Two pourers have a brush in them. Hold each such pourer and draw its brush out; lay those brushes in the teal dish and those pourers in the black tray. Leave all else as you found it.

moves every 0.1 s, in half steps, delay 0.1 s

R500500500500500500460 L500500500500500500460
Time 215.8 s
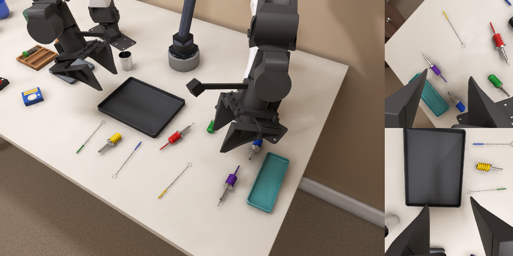C550 R445628393528593477471486406075 L512627344475592469487529595075

R500500496496498502460 L502502499496504497460
R500500487492496506464 L501502497492508493460
R503498479487492509500 L499504498487516488500
R505498470481488512500 L497506499484526486500
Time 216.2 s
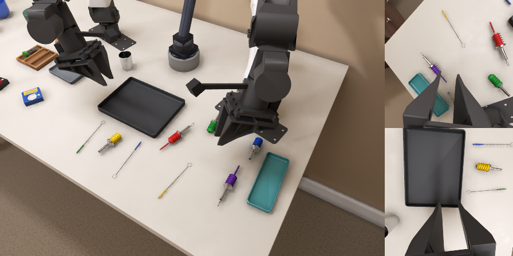C550 R445628393527593476472484405030 L512627344475591468490531595028

R510496462478486513500 L496508500479532481500
R517492453473482518500 L491508504477540480500
R521490449471480519500 L487508506476544479500
R525490447470478520500 L486508507475546477500
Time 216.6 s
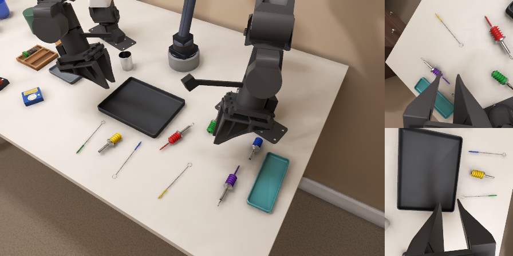C550 R448628388524592469480474406030 L510628346475590464508538592028

R522492451470480517500 L486508507472546476500
R520492454474482515500 L487508504472544476500
R515494463478486513500 L487508504472544476500
R512494470483490511500 L487508502473544478500
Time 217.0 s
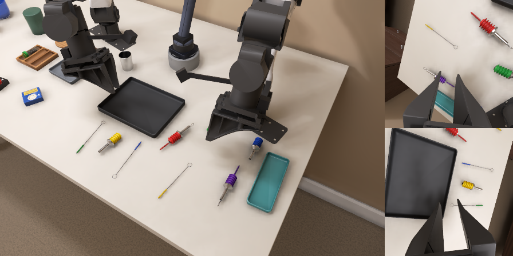C550 R452627383521590461491463408030 L507629349475588461533546582028

R507496479 L486508503471544479500
L487508504471544479500
L485508505471546479500
L487508504471544479500
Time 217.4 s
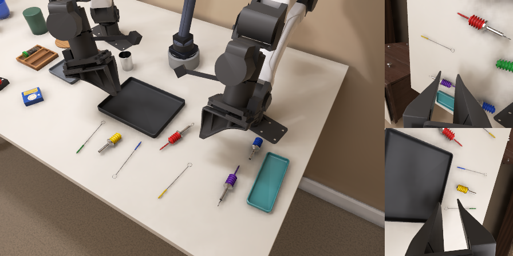C550 R453626381520589458493459409030 L504631351473586457554551567028

R498500496498498501500 L487508506471544479500
R500500500499500498500 L488506508470544477500
L491506509470544477500
L493506508470544477500
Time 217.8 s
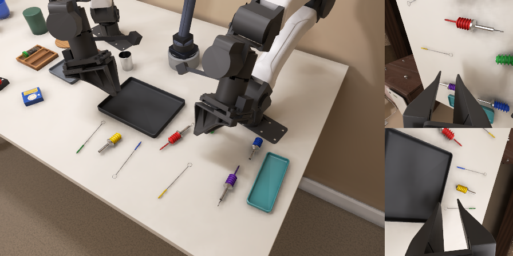C550 R452627381520589458493459409030 L501632354471583453572551547028

L496508509471544479500
L496508511473544478500
L497508513473544478500
L499508516473544478500
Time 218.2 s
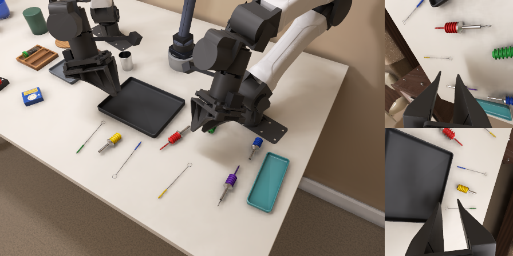C550 R452627381520589459493459409030 L500633357468581451585548523028

R502496499 L504510518473544478500
L508512521474544475500
L513514521474542475500
L513514521474542475500
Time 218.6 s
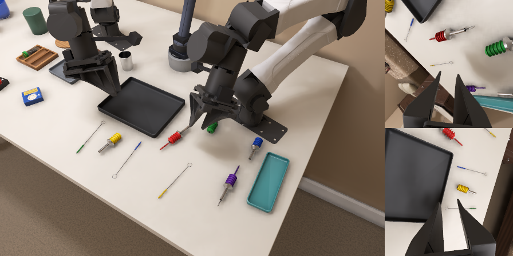C550 R452627381520589459493459409030 L499634362463579451591541497028

L515512517475536477500
L515510508479526481500
hold
hold
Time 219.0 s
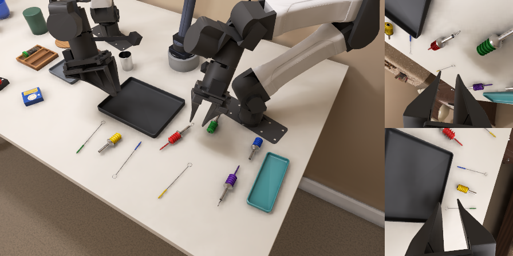C550 R452627381520589459493459409030 L499636365461577450592533479028

hold
hold
L507504496497502495500
L509504500496506491500
L510506506496514487500
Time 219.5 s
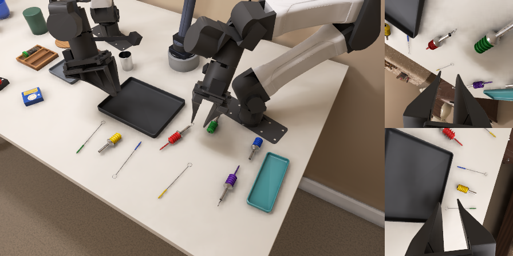C550 R452627381520589459493459409030 L500636365461577449592532478028

L513508512496522482500
L513510516496530478500
L511510521495538476500
L507512528494546474500
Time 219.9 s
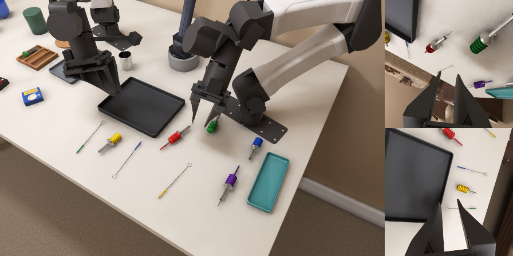C550 R452627381520589459493459409030 L500637366462579452592525469028

L507512532494550474500
L506510535495550471500
L506510535495550471500
L507510532495548471500
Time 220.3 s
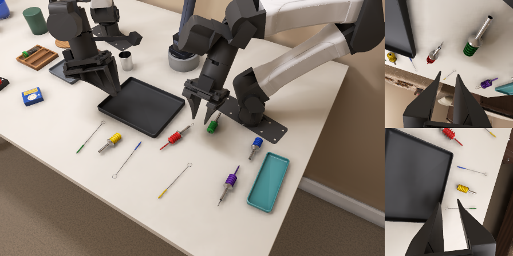C550 R452627381520589459493459409030 L500638371461582458585514448028

L508510530495546476500
L507508528496540478500
L506506521497532481500
L505504515497524486500
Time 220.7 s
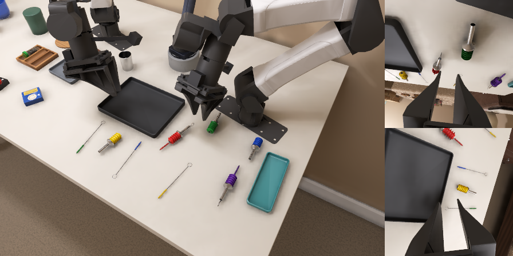C550 R452627381520589459493459409030 L501640375463585464573503431028

hold
hold
hold
L487508506506508499500
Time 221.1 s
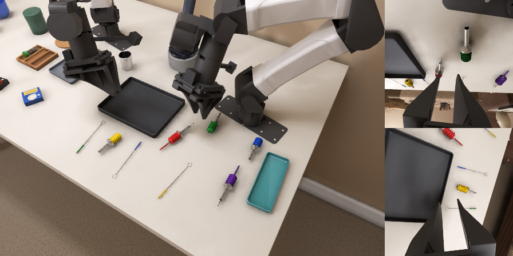C550 R452627381520589459493459409030 L501640377464587465568499427028

L470520508511508499500
L463540507517508498500
L461554506518506496500
L470556506516504496500
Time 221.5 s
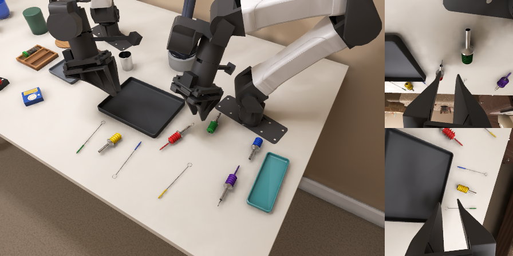C550 R452627381520589459493459409030 L500644376467589468568499427028

L477546507513506498500
L481528507
L483514506
hold
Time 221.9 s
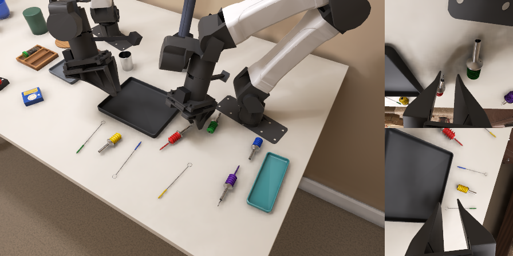C550 R452627381520589459493459409030 L498651376470592473568501426028

hold
hold
L496500502501502502472
hold
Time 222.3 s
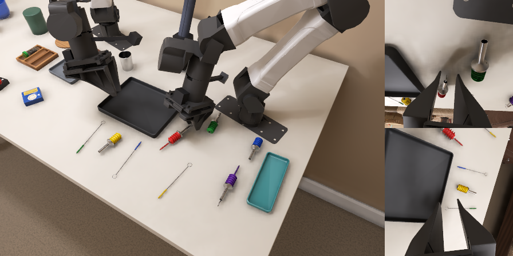C550 R452627381520589459493459409030 L497651377469591474567502426028

hold
hold
hold
hold
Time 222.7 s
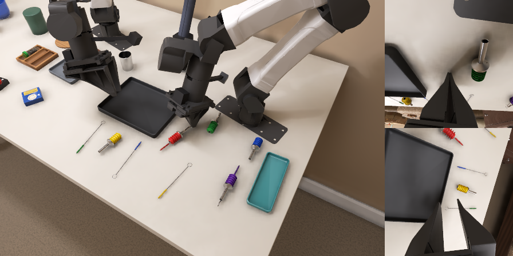C550 R452627381520589459493459409030 L497651377469591474567502426001

hold
R504494489492494502500 L511492504504504494500
R507490479486490507500 L519480506504504491500
R517484467477484512500 L512450505509508496500
R525480456471478514500 L497426504515512504500
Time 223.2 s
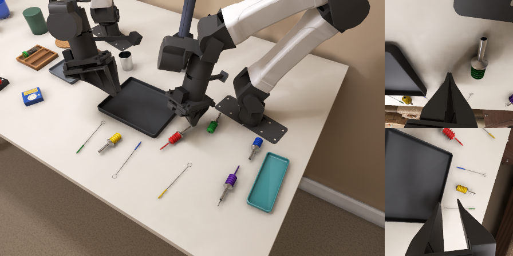C550 R453626380519588456496456410030 L496648377468592475567503426001

R532476448463472516500 L485420496522510518500
R538474441460470518500 L475428490530508528500
R541472439456466520500 L475442490534506532500
R546470435454466521500 L472448489538506535500
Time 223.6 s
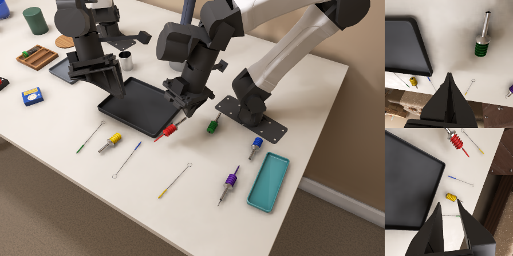C550 R459624374520582447511444418030 L493637372458589482568518429001

R546468436454466521500 L470450493539506538500
R546466436454466521500 L467450492540506540500
R545468437454466521500 L464448491539506543500
R546468439456466520500 L462448487538504544500
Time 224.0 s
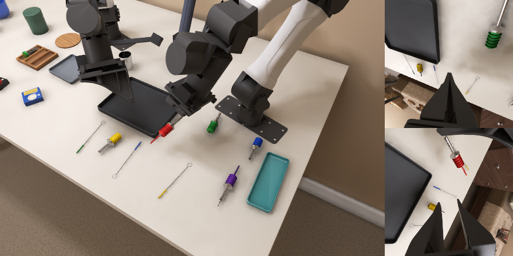C550 R466620367523573436528432433030 L491631368445584495567540438001

R544472445460468518500 L464450487534502541500
R541472453463470516500 L469454487530502537500
R534476461470476513500 L473462491522502531500
R525482470478482509500 L479470495516504523500
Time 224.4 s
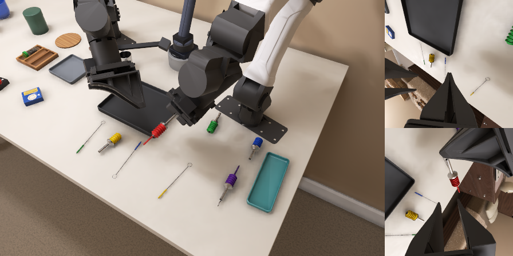C550 R472618361528564428542425449030 L487626364433574505562559448001

L485480501509504518500
R512492487
hold
hold
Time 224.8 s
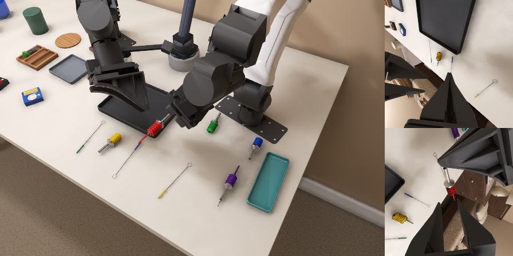C550 R474616358529561426545423454030 L486624364429570508558564451001

R510494488495494498500
R513496478493494495500 L496496500
R518504464492492493500
R522516455
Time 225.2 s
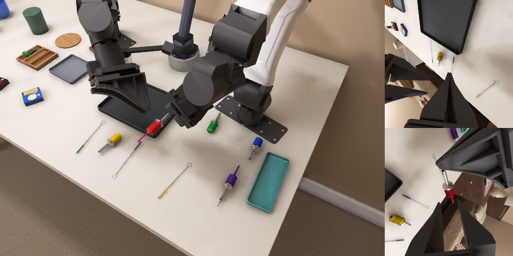C550 R474617356531560426545423456030 L486624365429570508558565451001

R527520455495494494500
R528522462495498494500
R525518470496500496500
R520514477497502495500
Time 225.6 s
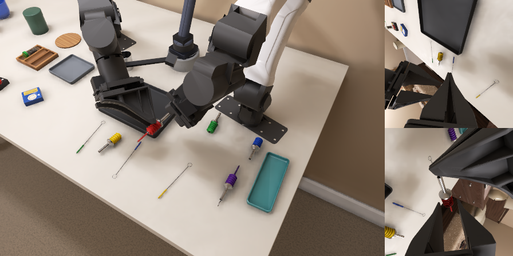C550 R478622351533559426545422457030 L486624365429570508558565451001

hold
R507500487496504497500
hold
R503496492497504499497
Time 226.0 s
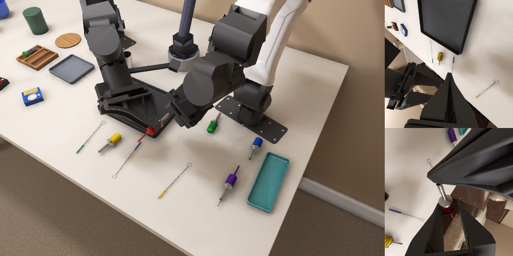C550 R479623350533558426544421457030 L486624365429570508558565451001

hold
R501498493499502498497
hold
R500498496499502498497
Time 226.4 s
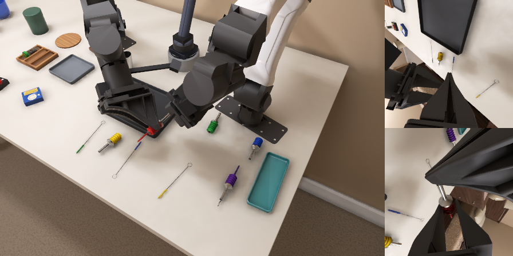C550 R479623349533558426543421457024 L486624365429570508558565451001

hold
R501496497499502498497
hold
hold
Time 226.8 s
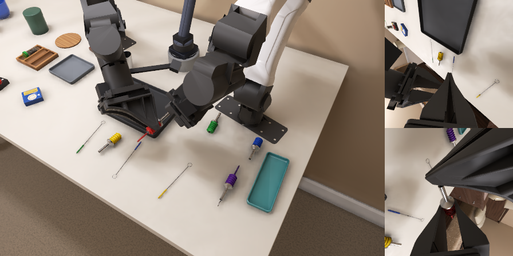C550 R479623349533558426543421457020 L486624364429570508558565451001

hold
R501498497499500498500 L504500504502502499500
R501498497499498498500 L512504510503502496500
R498500496500496500500 L518506518502504495500
R498502496502494499500 L525504528
R493504490 L533504539
R484504481 L543502550505504493500
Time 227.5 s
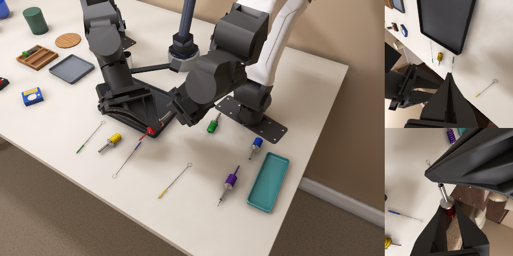C550 R479623349534559427544421457020 L488624366429570507558564449001

R478504473 L547502559
R476506470501496502500 L549502563506504495500
R476506470501496502500 L549502563
R476506474 L547500557505502497500
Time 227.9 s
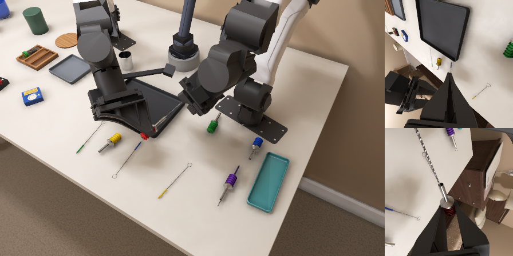C550 R475623344534558426544421457020 L494623373430571507558563449001

R481506480 L538498548504502498500
R487506487 L528498538
R493508495503498501500 L518500527
L512500519504502500500
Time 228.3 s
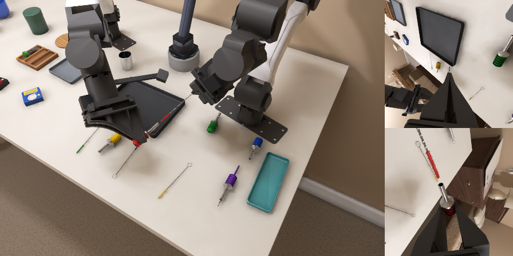C550 R472623340534558426544420458020 L498623378430571507559563449001

L506500513
hold
R500506504503498501500 L501500506
R495512516506498508500 L499502494497500499500
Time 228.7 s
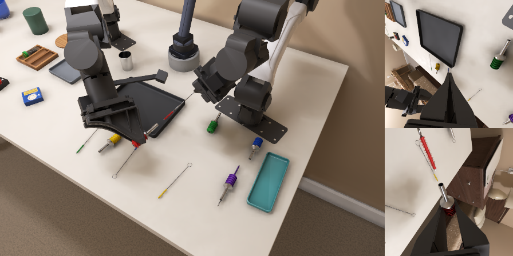C550 R472623340534558426544421458020 L499623378430571507559563450001

R487518531512500514500 L495504480494496496500
R477526556520500521500 L485506465488494495500
R465530578526502530500 L471508447486490494500
R458534595531502536500 L453508432483492493500
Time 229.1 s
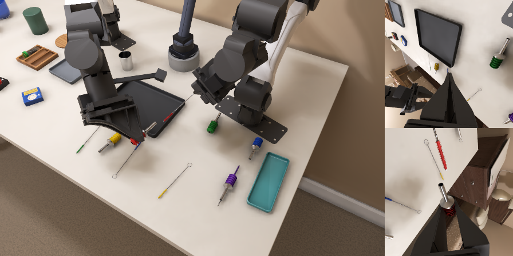C550 R470625345530564429548426454020 L498624377432573507560561449001

R454538608536502540500 L441506418480494492500
R448542615538504544500 L445510391477496489500
R445542622541504546500 L460514366475496486500
R443544623542504548500 L492520350477496480500
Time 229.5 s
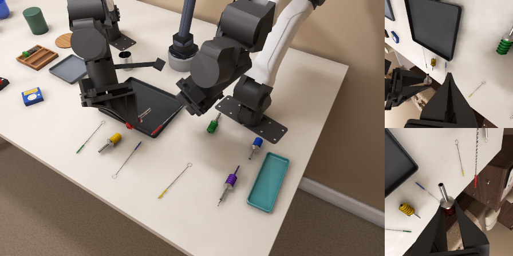C550 R465628359518577439559442444020 L491626365437578502565555447001

R444542624542504548500 L525524349479498479500
R443542627542502548500 L562524360480500479500
R440538626541504546500 L593524377482502478500
R445534617536504545500 L617522399482504478500
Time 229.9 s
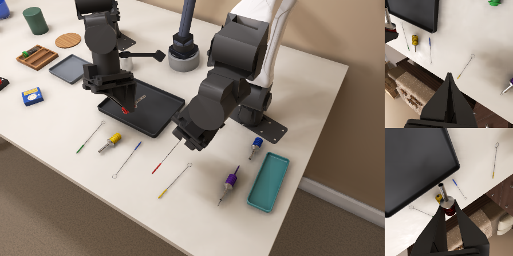C550 R460633376500589454568466435020 L496629342445583492574544449001

R453532606531506540500 L635522421484504477500
R462548586526506534500 L645524450486506476500
R471564564520506526500 L649524472487506475500
R477566543513506518500 L652526500489508474500
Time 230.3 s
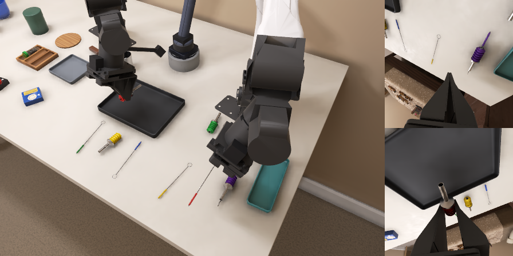C550 R455640389485593467571487431020 L516632331454587483580533450001

R483556524508504512500 L654526521489508474500
R489536505 L651526543489506474500
L643526554487502475500
L622542555488500477500
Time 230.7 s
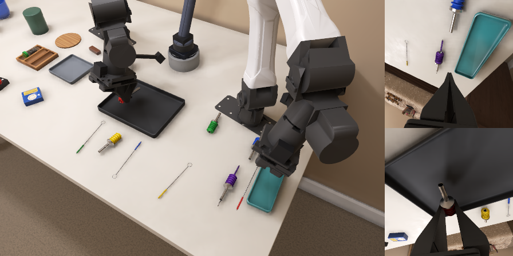C550 R453647394480594472571494430020 L540635334465590476586521453001

R500502491 L596558548490500480500
R500500496498500501500 L561564537494504487500
R500498500500500500500 L538556517496506491500
L521538503
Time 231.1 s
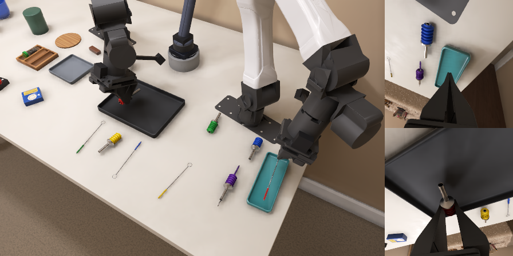C550 R453647393480594471571494430020 L550644342470592474588516455001

hold
hold
hold
R501508497498500501500 L504506487495504498500
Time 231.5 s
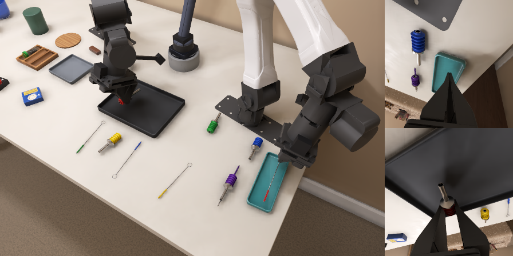C550 R453647393480594471571493430020 L551646341471592473587514453001

R499514494496500502500 L504510480493504499500
R500522496 L503516483
R498522496496500502511 L504520487494502501511
R500516496 L503516492
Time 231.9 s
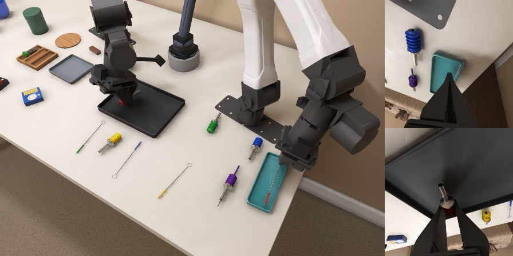C550 R453649393480594471571494430030 L552648340471592473587513453010

R499510494
hold
hold
R500502496499500503500
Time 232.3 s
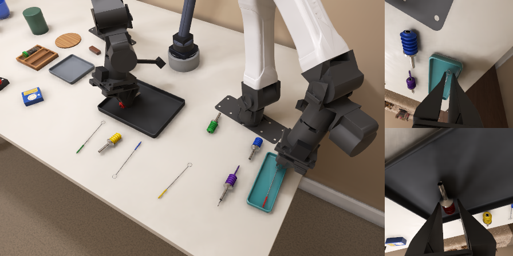C550 R453650393480593471571493430031 L552649340471591472587513453012

hold
hold
hold
R499486507503498501500 L496484496499500503500
R500468513506494499500 L492464493498496501500
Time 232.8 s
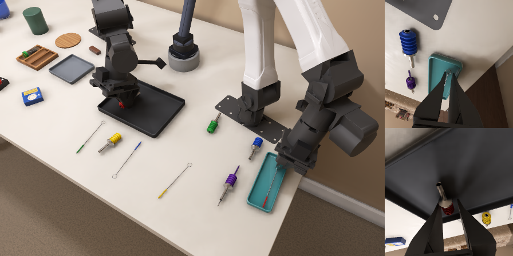C550 R453650393479593470571493430031 L552649340471591472587513453012

R507438510504492496500 L486442476495490498500
R512416505501492493500 L472432458492484497516
R513418504499492494500 L446446437489484496500
R510434506500494496500 L419466424486484494500
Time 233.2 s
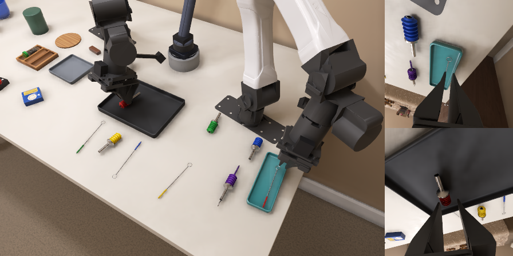C550 R454641391482593468572490432031 L550641335473590466587508452026

R506462513 L393484424483486493500
L379492429479486493500
L378496449477488494500
R500496509 L386498470478490496500
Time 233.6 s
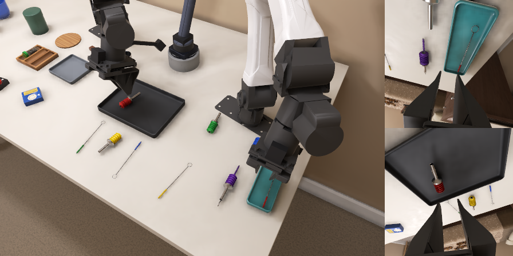C550 R455635392484593467573489433031 L532639326474589462586503448028

R499498503 L409496483481490498500
R497500499500500500500 L436496489486490498500
L467496487
L486496489493490499500
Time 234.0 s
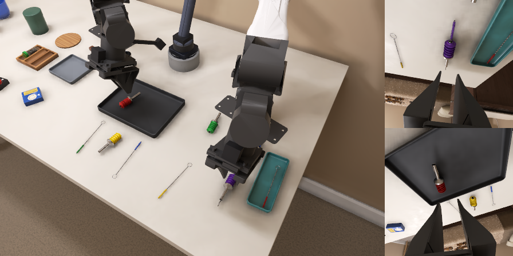C550 R455635392484593468573490432031 L517639325474586456585499447028

hold
hold
L497502481
L490506467498496496500
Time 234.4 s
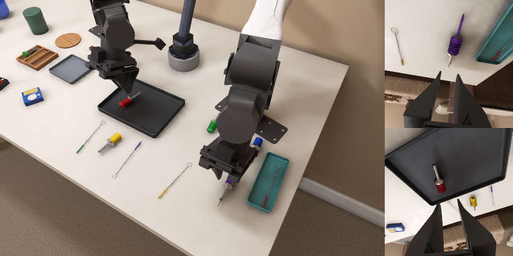C550 R455635392484593468573490432031 L516638324475585454586497449028

L482520451502496495500
L476530438504496494500
L476542438506494495500
L479546445507494496500
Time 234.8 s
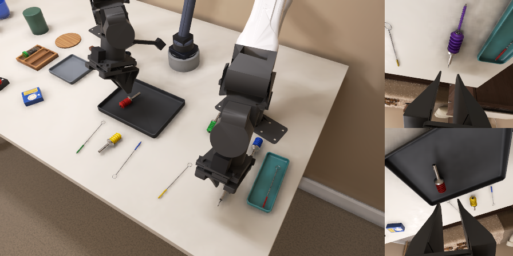C550 R455635392484593468573490432031 L513642319478588458586497449028

L487542462505494497500
L494534479
L497522490499496498500
hold
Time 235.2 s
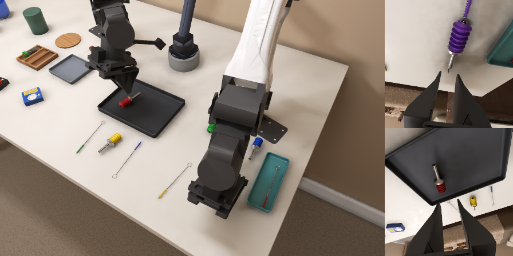C550 R455635392484593468573490432031 L511649315480590462587498450028

hold
hold
hold
L503502496498498501472
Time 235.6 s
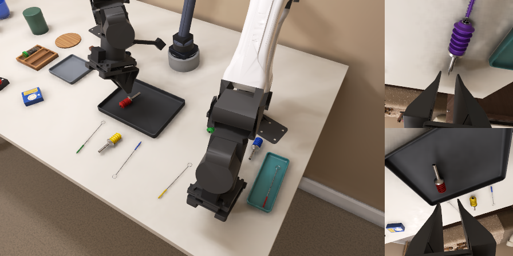C550 R455635392484593468573490432031 L511650315481590461587497450028

hold
hold
L498500496
hold
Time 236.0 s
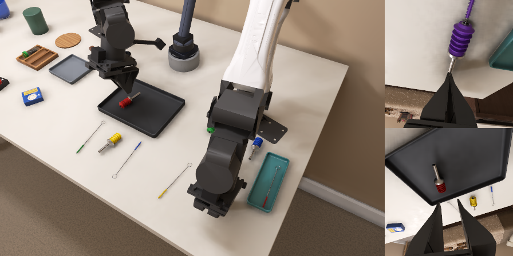C550 R455635392484593468573490432031 L511650315481590461587497450000

hold
R512494492496494496500 L499488507504498500500
R524488486492490488500 L496474520510498502500
R538482474487484482500 L486444525512496510500
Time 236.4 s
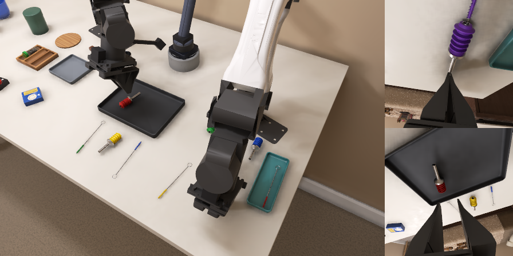C550 R455635392485593467573489433031 L511649315480590461587498450000

R552478465481480476500 L475424535514492520500
R563474457475476472500 L466430553521490532500
R572470451471472470500 L461452573528486542500
R576464446470470466500 L455472589535484547500
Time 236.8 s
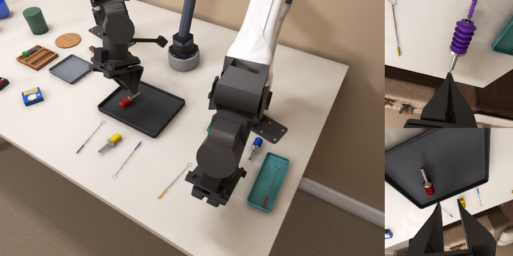C550 R462632388497591459577476441031 L508638318472589463588508453000

R579460443467468465500 L449480595537484551500
R581460444467468465500 L445480590536482554500
R582460445467468465500 L442478585534482555500
R583458447467468465500 L440474577530482556500
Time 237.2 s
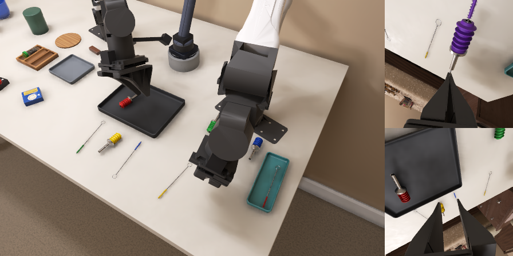C550 R471628381516584449579458455031 L502636329455585472587533463000

R581458448467468465500 L439470571529482557500
R579460452469468464500 L439468571527482558500
R574462456470470466500 L441466570526484556500
R569464459471472470500 L446468567524486553500
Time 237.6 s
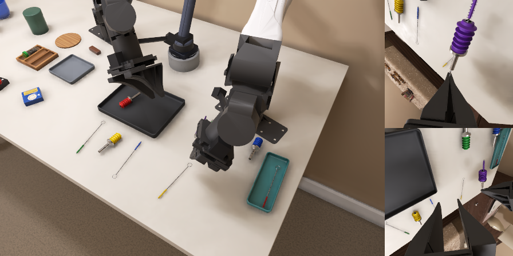C550 R481624375535573442575441471031 L496633341438575478578557475000

R561466465474476475500 L454472561523488546500
R548472471479480479500 L465478547519490538500
R537476479 L473482531514492529500
R524482486488490490500 L479484517
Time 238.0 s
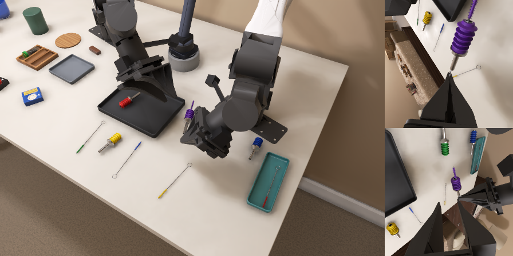C550 R488621371547564439571432483031 L491631349427565481568572484000

L486488507
R511492495
hold
hold
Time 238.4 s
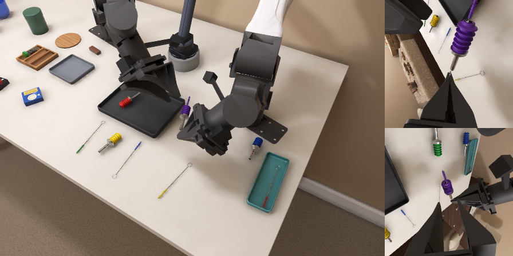C550 R489620370550561438570430486031 L490630350424563481565575486000

R508498489496502497500
R512502483496506497500
R523514475496508497500
R530524471
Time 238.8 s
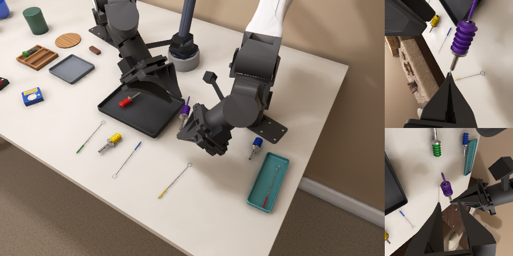C550 R491621369549561438570430486031 L490630350424563481565575487000

R533528472496508497500
R531526478
R527520482
R520514486496504497500
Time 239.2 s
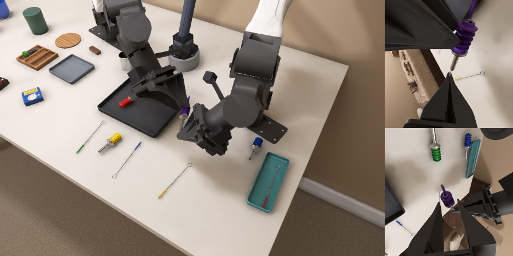C550 R495626367548561438569430485031 L490630350424563481565575487000

R513508489
hold
hold
R502500495499502498497
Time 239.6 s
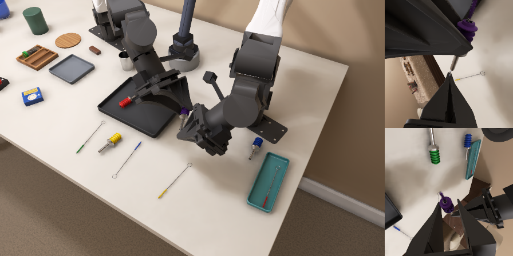C550 R497627367548561437569429485031 L490630350424563481565575487000

hold
hold
R502500495499502498497
hold
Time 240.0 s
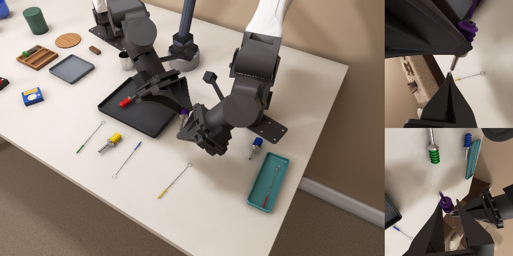C550 R497627366548561437569429485025 L490630350424563481565575487000

R503500496499502498497
hold
R502500495499502498497
hold
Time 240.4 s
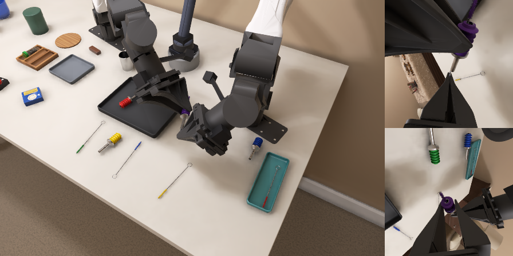C550 R497627366548561437569429485020 L490630350424562481565575487000

hold
hold
R503498496
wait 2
R502494499 L496496493499502503500
R503490501496502497500 L496498482496502502500
R505490506 L493496472494504501500
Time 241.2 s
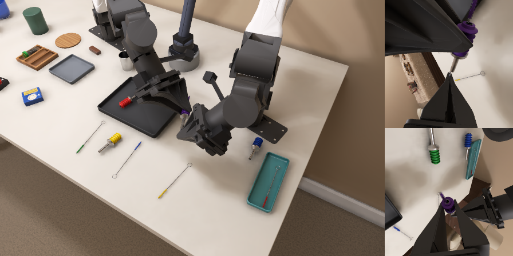C550 R497627367548561437569429485020 L490630349425563481565575488000

R505488511496504497500 L491494464487506502500
R509486518 L489492452
R508486525498504496500 L487494444
R508486530 L485496434
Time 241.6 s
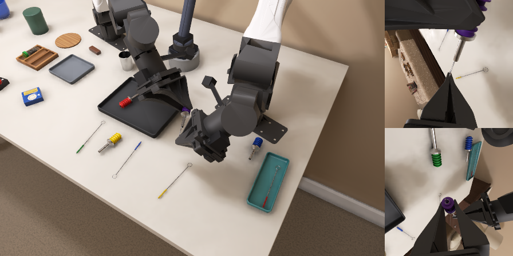C550 R497627370548561437569429484020 L489631344425563481566574486000

R510486533 L485496429
R510488533 L485496429
R509490531 L485494434493504504500
R508490525498502496500 L487494446
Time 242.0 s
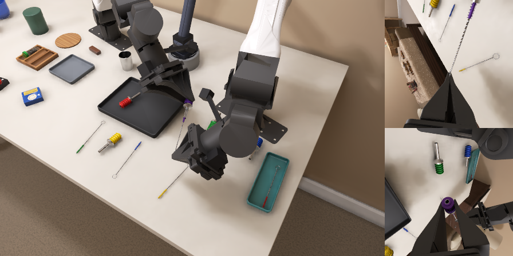C550 R499626376548561437569429484020 L487631334425563480566574485000

R506490517 L489496461
L492496475
R503492501
R502492499496502497500
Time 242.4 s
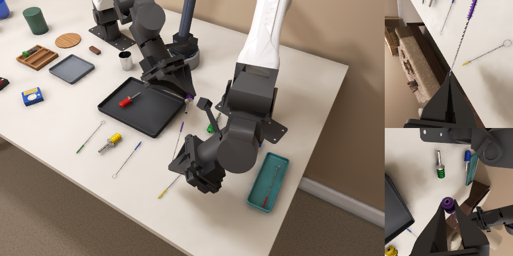C550 R499626379548561437569429484020 L486631329425563480566574484000

hold
R499494498497502499500 L499496498496504502500
R490500503499500507500 L513502503496510496500
R479508511500496518500 L532508506493516490500
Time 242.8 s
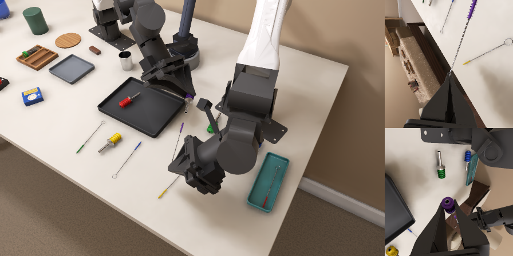C550 R499626379548561437569429484020 L487631329425563480566573483000

R464516518501494529500 L558514504489522483500
R452522524502490539500 L582520504486524476500
R441524530502490548500 L609522495480526470500
R433526531501488555500 L631524488478528464500
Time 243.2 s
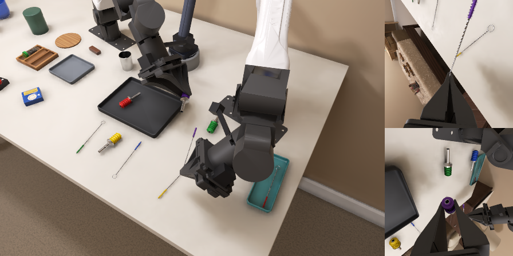C550 R495628381542566438577438486020 L496633326429568479571566475000

R426528535501488560500 L644526484476530461500
R421532535502488562500 L650526483475532459500
R416532538503488564500 L649524477473532460500
R416530538502488562500 L644524470474530462500
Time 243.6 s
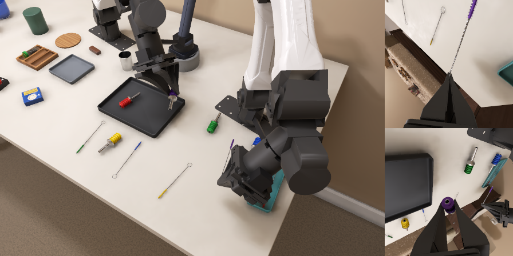C550 R486631385527575440591459491020 L517635320440576475578549462000

R422526532501488560500 L621538473478526469500
R429526529498488555500 L594556482483520475500
R442542522497490548500 L560560495
R453560519497492539500 L534552501494512487500
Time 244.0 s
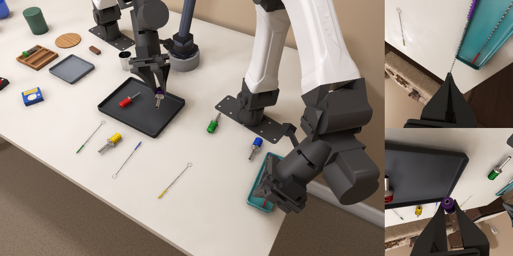C550 R477635389512580441598482496020 L533641317447581474580537453000

R466564513498494528500 L517534498494508492500
R479554504497496517500
R490532494
hold
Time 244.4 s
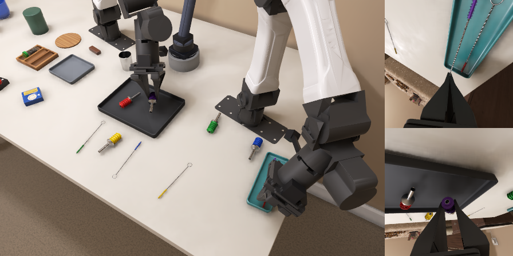C550 R473645392503582443600495498020 L534645318448581474579535450000

hold
hold
R504506491499500498500 L500508496497502499500
R506512490501498497500 L496512496
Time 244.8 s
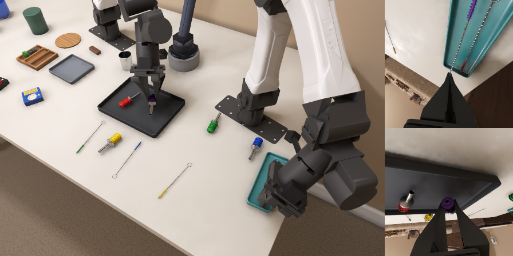C550 R473645392504581442600494498020 L534645317448581474579534450000

R506520495504498498500 L494518496498502501500
R507522496504498498511 L495522498501500502512
R506518499 L497518499
R504512498501498497500
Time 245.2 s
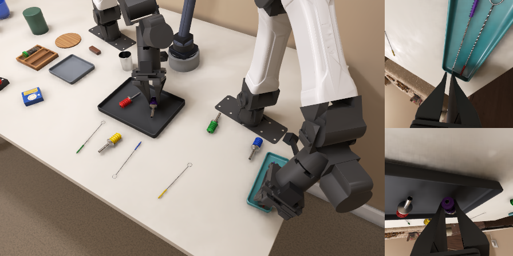C550 R473648392503583444600495498031 L534648318448581475579535449012

L498506496498500501500
R502502499 L497500499
R498492505503498501500 L494484510505500502500
R492478515506498504500 L489464519511500504500
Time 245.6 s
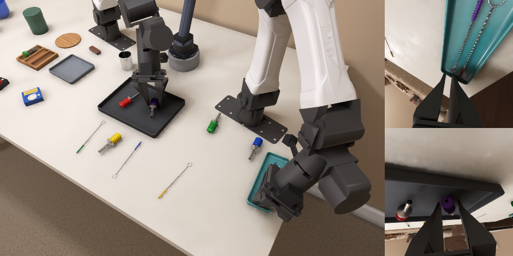C550 R473649392504583444600494498031 L533649318448581475579535449012

R488452521509498504500 L488432521512498505500
R483426529509498504539 L487408524512498505540
R473414545506500504500 L488390521509498504540
R462412564 L489386519506498504540
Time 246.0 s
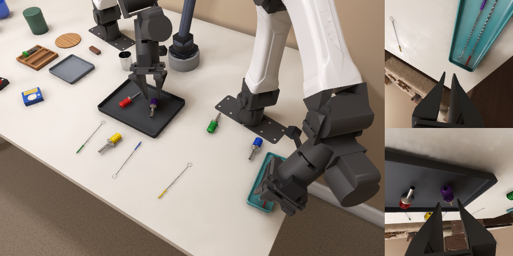C550 R473639393504582443600493498031 L533637317448581474579534449037

R455420576507502505500 L489404519506498504533
R457432575506504504500 L489428519
R462450564 L492458520
R471470548504504504500 L493478517
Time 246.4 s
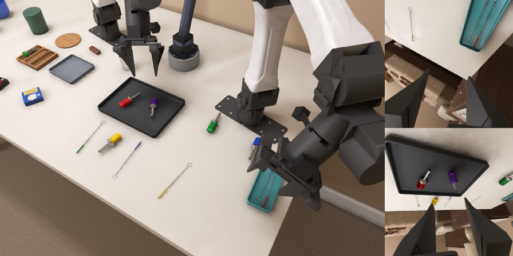C550 R468626401505582443600493498070 L533624317448581473579534449070

R479486533
hold
R490500512
hold
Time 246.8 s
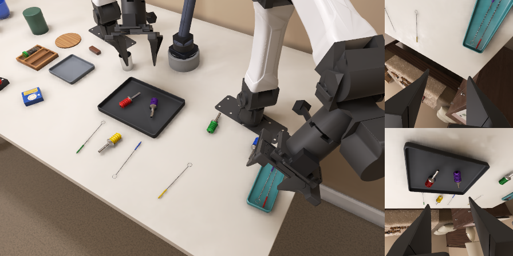C550 R466624405504583444600494498070 L532623319447581475579536450070

L496496502501498502500
hold
hold
hold
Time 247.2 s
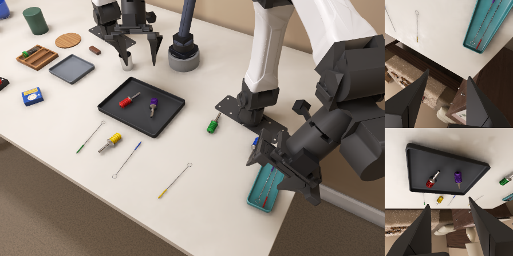C550 R466624405503583444600495498070 L532623319447581475579536450070

hold
hold
hold
hold
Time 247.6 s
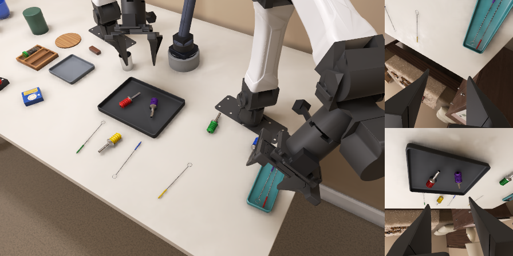C550 R466624405503583444600495498070 L532623319447581475579536450070

done
